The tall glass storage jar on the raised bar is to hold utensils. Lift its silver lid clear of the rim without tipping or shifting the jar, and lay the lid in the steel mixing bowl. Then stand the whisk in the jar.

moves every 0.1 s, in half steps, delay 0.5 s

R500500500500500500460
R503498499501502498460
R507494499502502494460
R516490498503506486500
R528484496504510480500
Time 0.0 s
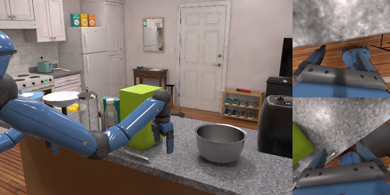C515 R515624501505599515547511412094e453597448 L368660566506599509562503422094e324621494

R539478494504514474467
R546476493507514468500
R551474493507514468500
R556468490507516468500
R564466487507518468500
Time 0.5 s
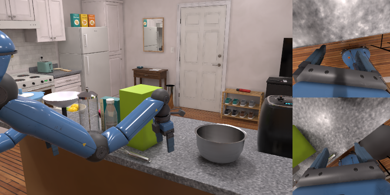C515 R517623501510598516545510411081e452598448 L368660566506599509562503422094e324621494

R570464483506520470500
R579460480504520469500
R588460480503522471500
R597466479502524473500
R602476477502524475500
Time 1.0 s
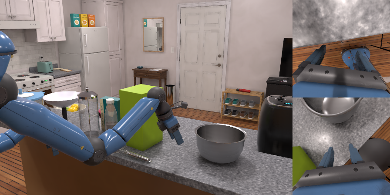C515 R532615499543589518533504406048e450600446 L368660566506599509562503422094e324621494

R602488479501522477500
R593500484500520478500
R570506487500516485500
R544504492500510489500
R523502496500504494500
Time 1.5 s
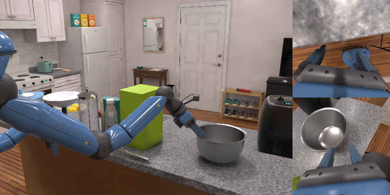C515 R554606494566575510515501401048e455596447 L368660566506599509562503422094e324621494

L498498499
R501498498
hold
hold
R502504501
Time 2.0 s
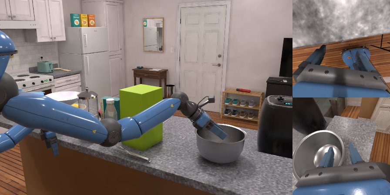C515 R576606490578562499498500400048e464584449 L368660566506599509562503422094e324621494

R507512499501498498500
R517526496500494496500
R528538496500492496500
R531538498502494496500
R529532497501496498500
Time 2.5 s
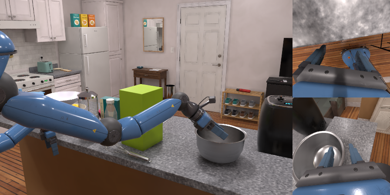C515 R577606490579562498498500400048e464583449 L368660566506599509562503422094e324621494

R522524498499496497500
R517516500
R508508501
R502500501
hold
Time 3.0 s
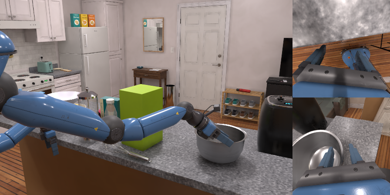C515 R583613489580559502502500400048e466581448 L368660566506599509562503422094e324621494

hold
R501500498502500501460
R501500498500500500460
R500498500500500500460
hold
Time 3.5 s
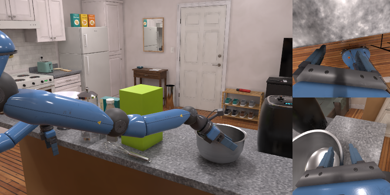C515 R587618489581558503504500400048e470575448 L368660566506599509562503422094e324621494

R498498499500500500464
hold
hold
R495500496
R488500493
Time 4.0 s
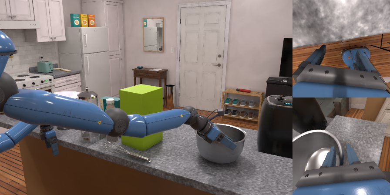C515 R587618489581559504504500400036e470575448 L368660566506599509562503422094e324621494

R481500488
R476500486
R472500484
R472500484
R476500486
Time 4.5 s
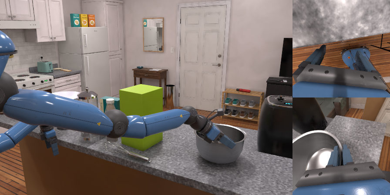C515 R586618489581559503504501400015e469576448 L368660566506599509562503422094e324621494

R479500487
R486500492
hold
hold
R500500500498498499525
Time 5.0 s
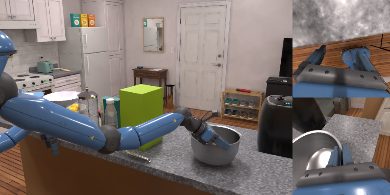C515 R580618485581559504504501400015e463589444 L368660566506599509562503422094e324621494

hold
hold
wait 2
R500498500500500500500
hold
hold
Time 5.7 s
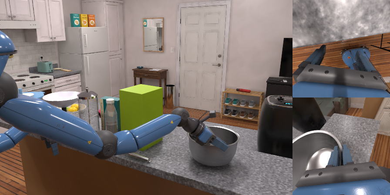C515 R578618484581559504504501400015e461593443 L368660566506599509562503422094e324621494

R498496499500500500520
R494488500
R487476499
R476452501
R459436505499498502500
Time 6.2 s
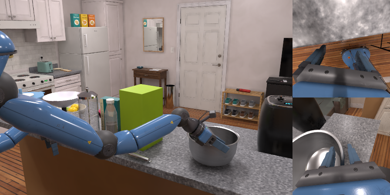C515 R577618484581559504504500400040e461593443 L368660566506599509562503422094e324621494

R435440512498492506500
R416448522497488507500
R406458529498486510500
R403466532498484510500
R402472534498482510500
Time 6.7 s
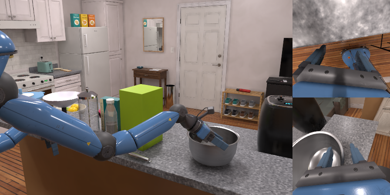C515 R575612483581559504504500400060e459594443 L368660566506599509562503422094e324621494

R402474534498482510500
R401472535499480508500
R401474537499480508500
R401476537500482506500
R402476540501480507500
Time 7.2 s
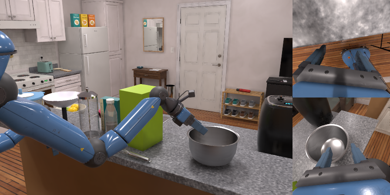C515 R552598490576564512516499401060e451601444 L368660566506599509562503422094e324621494

R403476542502480505500
R404476545501480503500
R404476550501480503500
R405476552501480503500
R407476553504480502500
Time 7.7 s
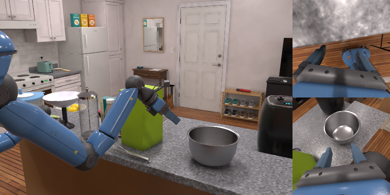C515 R527591498568569523532500405060e442606447 L368660566506599509562503422094e324621494

R409474554504480502500
R410474556502480501500
R411474559503480499500
R413474560503480499500
R415472560503482499500
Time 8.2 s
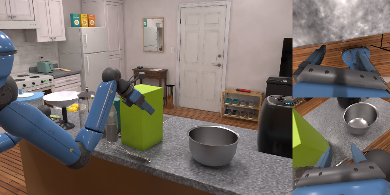C515 R497584512560571537551502414060e433607453 L368660566506599509562503422094e324621494

R415472560503482499500
R414474562503482499500
R416474563500482500500
R417474561500482500500
R415474560498482499500
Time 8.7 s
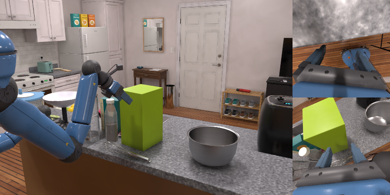C515 R472577528552569550566504425060e424605462 L368660566506599509562503422094e324621494

R413476560498482499500
R413480560496482500500
R414484558492482503500
R418488553490482503500
R427494546490484503500
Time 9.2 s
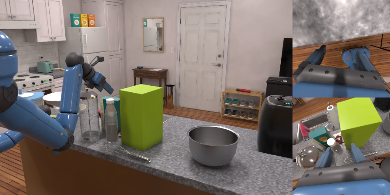C515 R448570545543568559578504438060e413599473 L368660566506599509562503422094e324621494

R448498533490488503500
R469500518493492501500
R489500506497496501500
R497500501
hold
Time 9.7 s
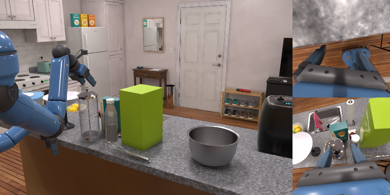C515 R424565562533573561587501452060e402589482 L368660566506599509562503422094e324621494

hold
R503506503499500502486
R507514509
R514526519
R517534526497500501500
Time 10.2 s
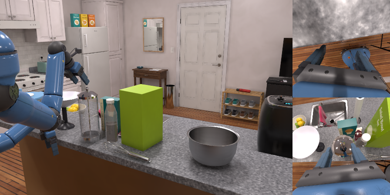C515 R416565567528576559590500457060e399585485 L368660566506599509562503422094e324621494

R516534524
R512526518
R505520513
R503512510500500500500
hold
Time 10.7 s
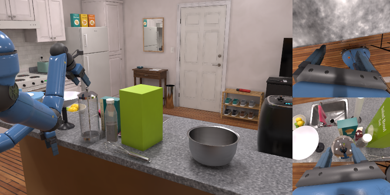C515 R417568569527577558590501457058e400585485 L368660566506599509562503422094e324621494

hold
R500498500
hold
R500500500500500500460
R500498500500500500460
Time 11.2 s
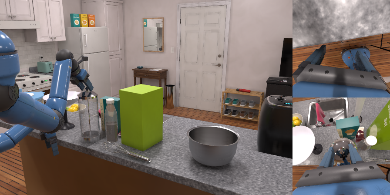C515 R420575574527578557590500457046e402586484 L368660566506599509562503422094e324621494

R500498500500500500460
hold
R501500498500500500466
hold
hold
R500492500
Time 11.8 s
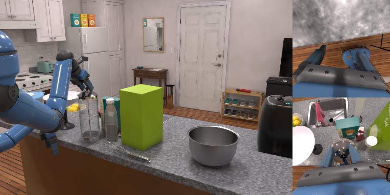C515 R421575575527578557590500457041e402586485 L368660566506599509562503422094e324621494

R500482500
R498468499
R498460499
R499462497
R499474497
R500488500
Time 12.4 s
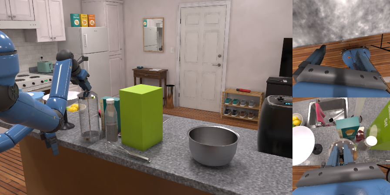C515 R421575574527578557590500457019e402586485 L368660566506599509562503422094e324621494

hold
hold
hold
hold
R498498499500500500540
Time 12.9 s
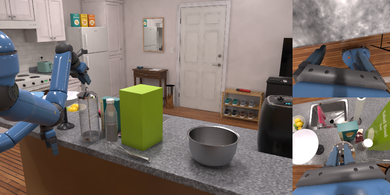C515 R420566574527578557590500457016e402580488 L368660566506599509562503422094e324621494

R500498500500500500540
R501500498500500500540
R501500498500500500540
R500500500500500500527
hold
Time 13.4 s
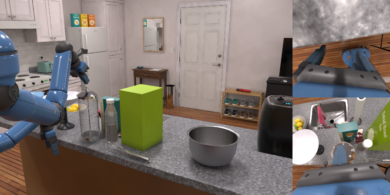C515 R421566575527578557590500457000e402580488 L368660566506599509562503422094e324621494

R498500499
R496508494
R493520491
R494532493
R496536498
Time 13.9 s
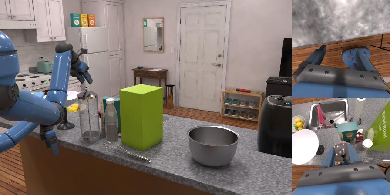C515 R421566575527578557590500457046e402580488 L368660566506599509562503422094e324621494

R500530504
R503520508
hold
R502502501
hold
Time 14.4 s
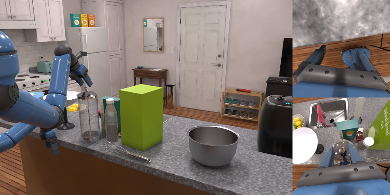C515 R420569573527578557590500457046e401583486 L368660566506599509562503422094e324621494

hold
hold
hold
R500500500500500500460
R500500500500500500460
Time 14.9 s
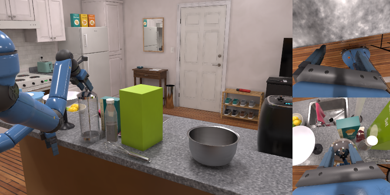C515 R420575575527578557590500457046e401586485 L368660566506599509562503422094e324621494

R498498499500500500460
R498498499
R500498500500500500460
R500500500500500500472
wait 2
R501496498
R501488498
R500474500
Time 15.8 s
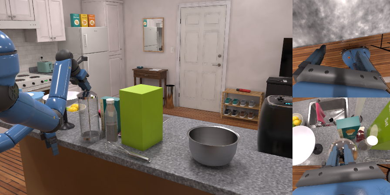C515 R420575575527578557590500457021e401586485 L368660566506599509562503422094e324621494

R498462499
R498460499
R498468499
R501480498
R501492498
hold
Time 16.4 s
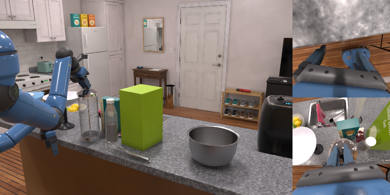C515 R420571575527578557590500457019e402584486 L368660566506599509562503422094e324621494

hold
R510494496500502500500
R525488491500504500500
R549480485502506501500
R571474479502510501500
R587470473502514501500
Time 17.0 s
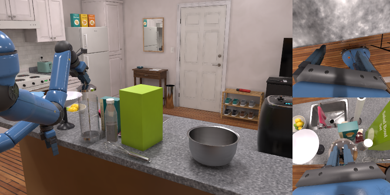C515 R420566574527578557590500457019e402580488 L368660566506599509562503422094e324621494

R596468470503514499500
R600470467503514499500
R598474466504516502500
R596476466504516502500
R597480464502514501500
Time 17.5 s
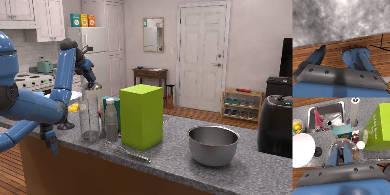C515 R430562572529578556588501453019e407578489 L368660566507599509562503422094e324621494

R598484460501514503500
R598486460503514503500
R599490458502514501500
R598496456502514501500
R595500457501514503500
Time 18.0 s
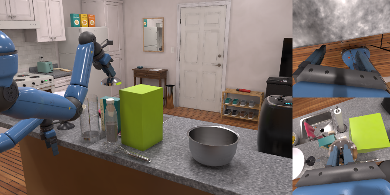C515 R458554563536576553580503440019e422574487 L368660566506599509562503422094e324621494

R595504457501514503500
R595508457502514501500
R596514455500516500500
R594520456500516500500
R591526457500514500500
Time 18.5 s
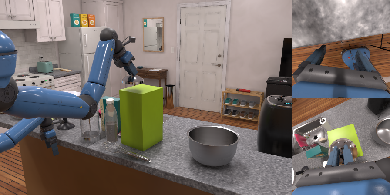C515 R486552552542576549571506430019e438571482 L368660566506599509562503422094e324621494

R590534459500514500500
R589538461501514498500
R587544462499512497500
R585548461499512497500
R584550463499512497500
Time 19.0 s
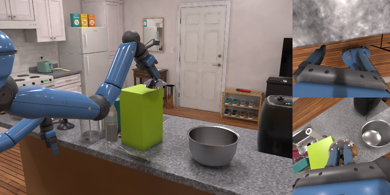C515 R513555540547577543561507421019e451570474 L368660566506599509562503422094e324621494

R582554464500512496500
R579556465498510495500
R577560464497510497500
R575560464498510495500
R573562465498508495500
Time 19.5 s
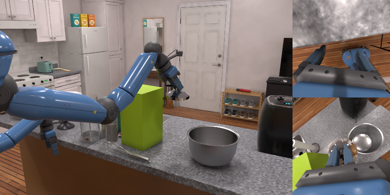C515 R538567529552577537550507414019e460570465 L368660566506599509562503422094e324621494

R569556470498506495500
R561548473498506495500
R541534480497504497500
R524518488499502497500
R509504495
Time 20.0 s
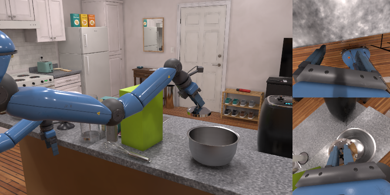C515 R561584519558576529541503409019e466569458 L368660566506599509562503422094e324621494

hold
hold
hold
R504502502 L486500477
R508504501 L470500451
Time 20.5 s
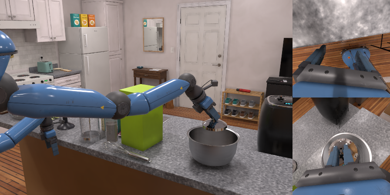C515 R575596513562574525537500407019e472561455 L368660566506599509562503422094e324621494

R508500497 L461500437
R506498496 L457498431
R505500498 L459498436
R504500500500502500500 L467500450
L483500474
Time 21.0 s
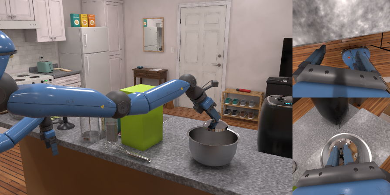C515 R576597513562574525537500407019e472560455 L367660564506599509562503422094e323622492

hold
hold
hold
L498500499
R499504497e500508500 L499506497e500506500
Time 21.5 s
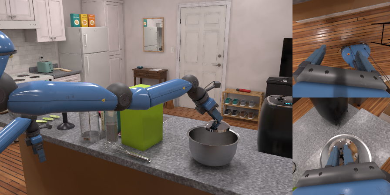C515 R578597512562574525536500407019e473554456 L356660547507599509562503422094e313627477

R499516497e500520500 L499518497e500520500
R498530499e500534500 L500530500e500532500
R499540502e500540500 L499540502e500538500
R501550503e500538500 L499550502e499540497
R500548500e500538500 L500550500e499540497
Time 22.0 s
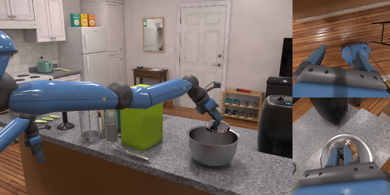C515 R578598513562575524536500407019e473553456 L356660547506599509562503422094e313627476

R501538498e500540500 L501540498e500540500
R499536497e500540500 L499538497e500540500
R498534499e500540500 L498536499e500540500
R500538500e500540500 L500540500e500540500
R500540500e500540500 L500540500e500540500
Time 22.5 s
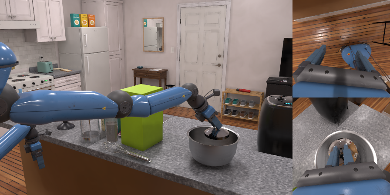C515 R578607513562575524536500407019e473562456 L356670546506599509562503422094e313635476

R500538500e500540500 L500538500e500540500
R500536500e500540500 L500538500e500540500
R498538499e500540500 L498540499e500540500
R498536499e500540500 L498538499e500538500
R500534500e500538500 L500534500e500538500
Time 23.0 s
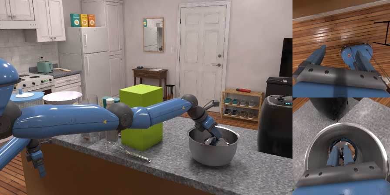C515 R578619512562574524536500407019e473573456 L356681546506599509562503422094e313647476

R500528500e500538500 L500528500e501540503
R500516500e500532500 L500516500e503530503
hold
L500500500
hold
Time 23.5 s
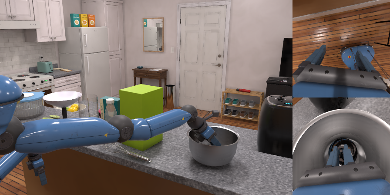C515 R578629512562575524536500407019e473585456 L356692546506599509562503422094e312658476

hold
hold
R500502500500500500523
hold
hold
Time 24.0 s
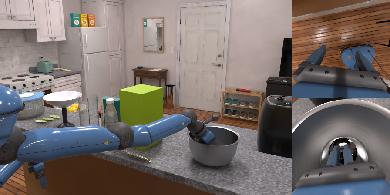C515 R578634513562574524536500407019e473590456 L356696546507599509562503422094e313664476

R500502500
hold
hold
hold
hold
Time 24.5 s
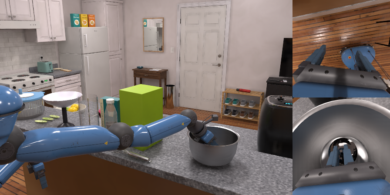C515 R578634513562574525536500407020e473591456 L356697546506599509562503422094e313664476

hold
hold
hold
hold
R498496499 L500496500
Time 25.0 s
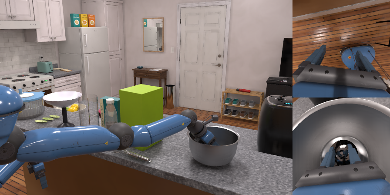C515 R578634513562574524536500407042e473591456 L356697546506599509562503422094e313664476

R498486499e500484500 L500486500e500486500
R500474500e502466501 L500472500e498472499
R501458498e500458500 L498462499e500462500
R499452497e500460500 L499454497e500460500
R498450499e500458500 L501450498e501458503
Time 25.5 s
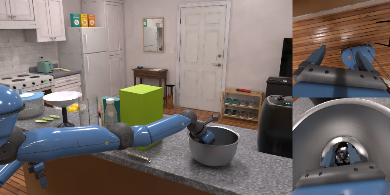C515 R578634513562574524536500407042e473591456 L356697546506599509562503422094e313664476

R498454499e500458500 L500452500e501458503
R500458500e500458500 L499458502e500458500
R500458500e500458500 L500458500e500460500
R500460500e500460500 L500462500e500460500
R498458499e500460500 L500460500e500460500
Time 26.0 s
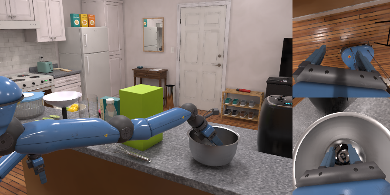C515 R578627513562574524536500407042e473583456 L356689546506599509562503422094e313656476

R498460499e500460500 L498460499e500460500
R498460499e500460500 L498458499e500460500
R501462498e500460500 L500460500e500460500
R501460498e500458500 L500460500e500460500
R500460500e500458500 L500462500e498460499
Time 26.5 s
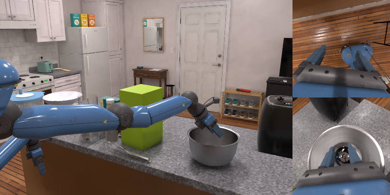C515 R578614513562574524536500407042e473571456 L356677546506599509562503422094e313644477

R500466500e500460500 L501468498e497460497
R498480499e500470500 L499482497e498470495
L498494499
hold
hold
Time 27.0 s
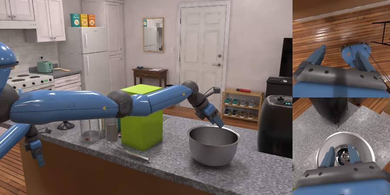C515 R578602512562574524536500407042e473560456 L356664546506599509562503422094e313633477

hold
hold
R489500500500502500530
R474504500501504503500
R453510498503506503500 L500498500
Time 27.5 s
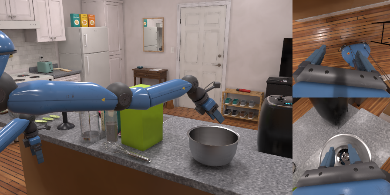C515 R578598512562574524536500407042e473554456 L355660546506599509562503422094e313627476

R438510498503510503500
R420516500503512503500
R408518499505514504500
R398520497507516505500
R396520496507518505500
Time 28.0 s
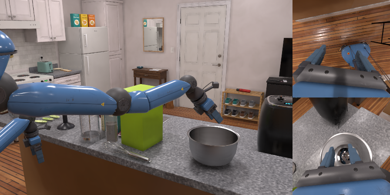C515 R576598513562575524535500406043e472561456 L356660546506599509562503422094e313627476

R397522499505518504500
R399520500504516506500
R398520502506516507500
R398522502505518504500
R397522503505518504500
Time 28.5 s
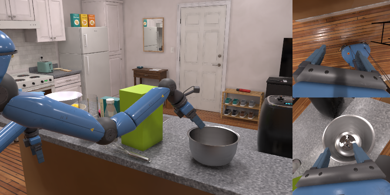C515 R555602512562576520525506403072e457587454 L356660546506599509562503422094e313627476

R396522505507518505500
R397522508507518505500
R398522512504518506500
R398522517504518506500
R400524522504518506500
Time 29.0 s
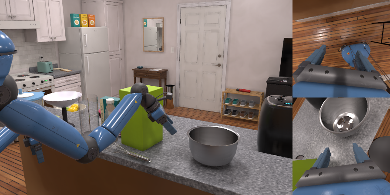C515 R527607512562577515509512401072e440603453 L356660546506599509562503422094e313627476

R401524526506518507500
R403524532506518507500
R406524535506520507500
R406526540506520507500
R409526543504518506500
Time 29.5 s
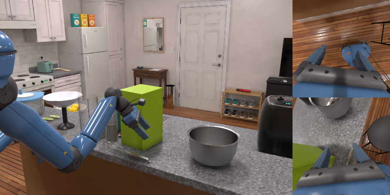C515 R498613513560579509491518402072e425611452 L356660546506599509562503422094e313627476

R411526548504518506500
R419528549506518507500
R431528547505516509500
R449522540503512508500
R467514528502508505500
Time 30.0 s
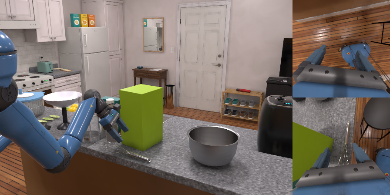C515 R471620522557582503472522407072e413612456 L356660546506599509562503422094e313627476

R484508513
hold
hold
hold
R500500500
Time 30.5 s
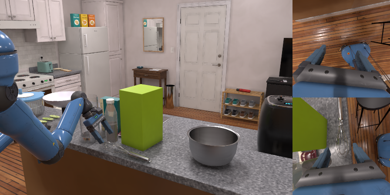C515 R448628536552586497455524414072e406608464 L356660546506599509562503422094e313627476

R502502501
R504508500497502501500
R512518498495504502500
R519530497495506502500
R524540495494506504500
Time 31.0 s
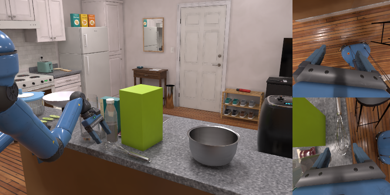C515 R445629537551586496453524415072e406607465 L356660546506599509562503422094e313627476

R524538495495504502500
R519530497497502501500
R512522498
R508514497
R503506497500500500500
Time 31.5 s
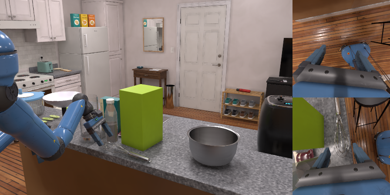C515 R447632537550586493451521415072e407606466 L356660546506599509562503422094e313627476

hold
hold
R500500500500500500466
hold
hold
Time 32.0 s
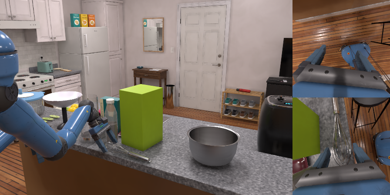C515 R452641536548587489449518416072e409606466 L356660546506599509562503422094e313627476

hold
hold
hold
R500498500
R500494500504500502500
R501488498508502501500
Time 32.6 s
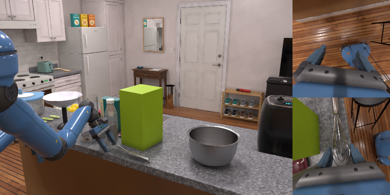C515 R453642536548587489449518416054e409606466 L356660546506599509562503422094e313627476

R502478496517502500500
R502468496523500501500
R502462496530502501500
R504460495532504502500
R505464493529504503500
R504470495525504502500
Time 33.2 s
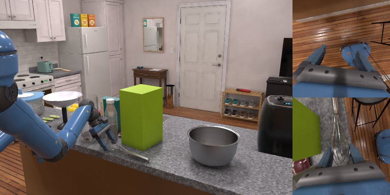C515 R453640536547588493448521417053e409607465 L356660546506599509562503422094e313627476

R503480499517502500500
R503488499509502499500
R503494499504502500500
hold
hold
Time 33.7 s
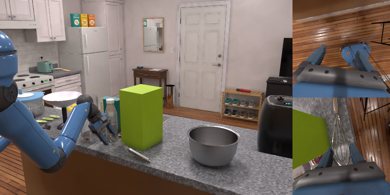C515 R454630535545588517445542428053e410613456 L356660546506599509562503422094e313627476

hold
R501496498504500500500
R501490498508502501500
R504480495516504502500
R507470492525506502500
R510464491531508504500
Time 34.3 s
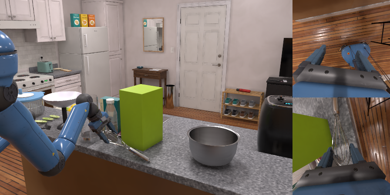C515 R454628535545586522444547432053e410615454 L356660546506599509562503422094e313627476

R513462490533510503500
R513462488533512503500
R515462489533512505500
R518462488531514504500
R518462488531516504500
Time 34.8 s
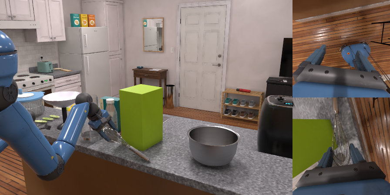C515 R456623534545583534441556442053e410617450 L356660546506599509562503422094e313627476

R519464486533516505500
R519466486531516504500
R519466484530518506500
R517460490529518508500
R504440506522516509500
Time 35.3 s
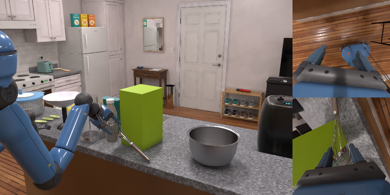C515 R460612530547571553432567470053e410620442 L356660546506599509562503422094e313627476

R488418523516512513500
R474410537510506513500
R469408544506504511500
R467410543504502512500
R466410542506500511500
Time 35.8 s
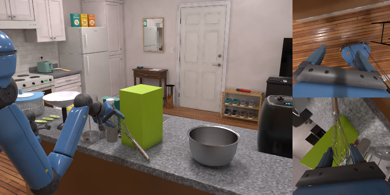C515 R465602527552557563425566501053e410622436 L356660546506599509562503422094e313627476

R465410544507500509500
R465410544505500509500
R465410544507500509500
R466412547509500510500
R464412546507500509500
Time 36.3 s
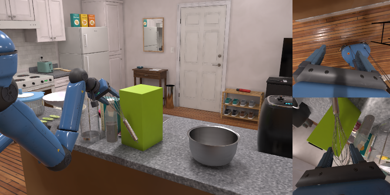C515 R457577538548558565418556511053e415611457 L356660547506599509562503422094e313627476

R465410544507500509500
R466408542511498511500
R464408541510498513500
R461410542511496515500
R460416544513496521500
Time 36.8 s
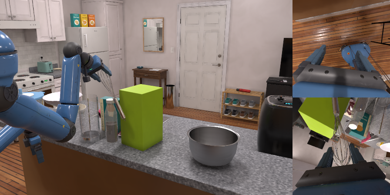C515 R448552551543559569413547514053e415593478 L356660546506599509562503422094e313627476

R460440544515494528500
R459464542516492530500
R466488536515494528500
R471502529512494524500
R479510520508496518500
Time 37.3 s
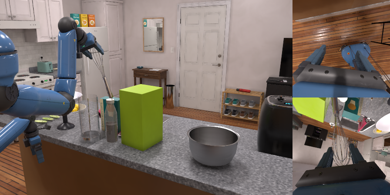C515 R437527563533557575407533516053e413570491 L356660546506599509562503422094e313627476

R487508510506498511500
R494502504
R497500501
R498500499499500502500
hold
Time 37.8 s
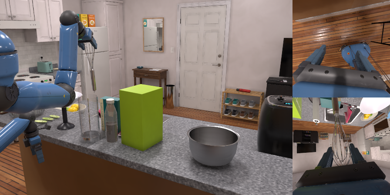C515 R428521573516554582401508514053e413562494 L356660546506599509562503422094e313627476

hold
R501512498
R501528498499500497500
R500552500
R500572500498500499500
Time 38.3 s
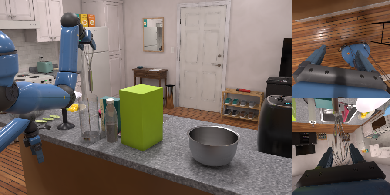C515 R426522575512553584401501513053e413564494 L356660546506599509562503422094e313627476

R500588500
R501594498498500499500
R499598497
R499596497
R500596500
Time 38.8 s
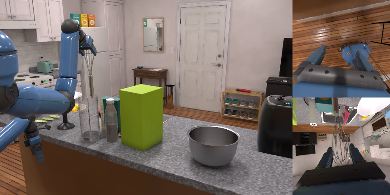C515 R426531575513554583401503513053e413569492 L356660546506599509562503422094e313627476

R500590500
R499576497
R499558497
R500542500
R500530500
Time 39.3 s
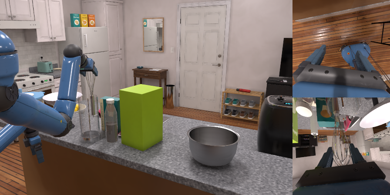C515 R426558575513554583401503513053e411589481 L356660546506599509562503422094e313627476

R501524498
R499520497
R498510499
hold
hold
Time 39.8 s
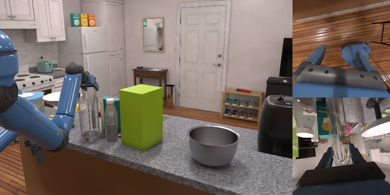C515 R426575575513554583401503513053e409600472 L356660546506599509562503422094e313627476

hold
R500498500500500500523
hold
hold
hold
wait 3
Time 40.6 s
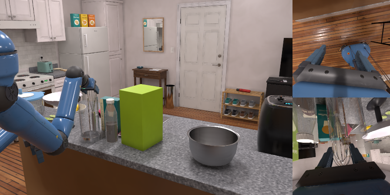C515 R426579575513555583401503513053e409603470 L356660546506599509562503422094e313627476

hold
R499496493
R498490484
R495480465
R491470442
R488462424
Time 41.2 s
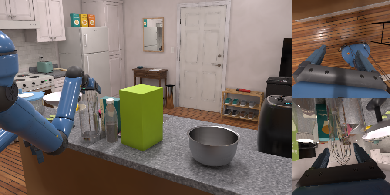C515 R426578575513555583401503513076e409602470 L356660546506599509562503422094e313627476

R486460412
R485466410
R487470415
R490478433
R492488456
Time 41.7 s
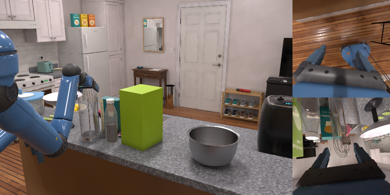C515 R425574567513554583401503513076e409604468 L356660547506599509562503422094e313627476

R496494477
hold
R500498500
hold
hold
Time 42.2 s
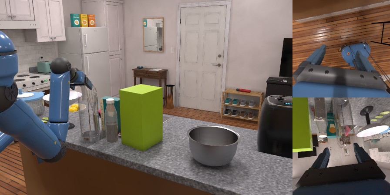C515 R422566544513554583401503513076e408607465 L356660546506599509562503422094e313627476

hold
hold
hold
hold
hold
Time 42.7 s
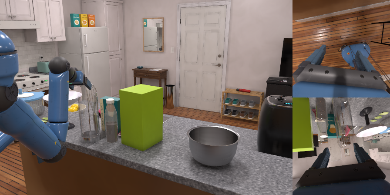C515 R421565541513555583401503513076e408607464 L356660546506599509562503422094e313627476

hold
hold
hold
hold
hold
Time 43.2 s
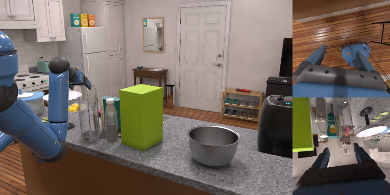C515 R421565541513555583401503513076e408607465 L356660546506599509562503422094e313627476

done
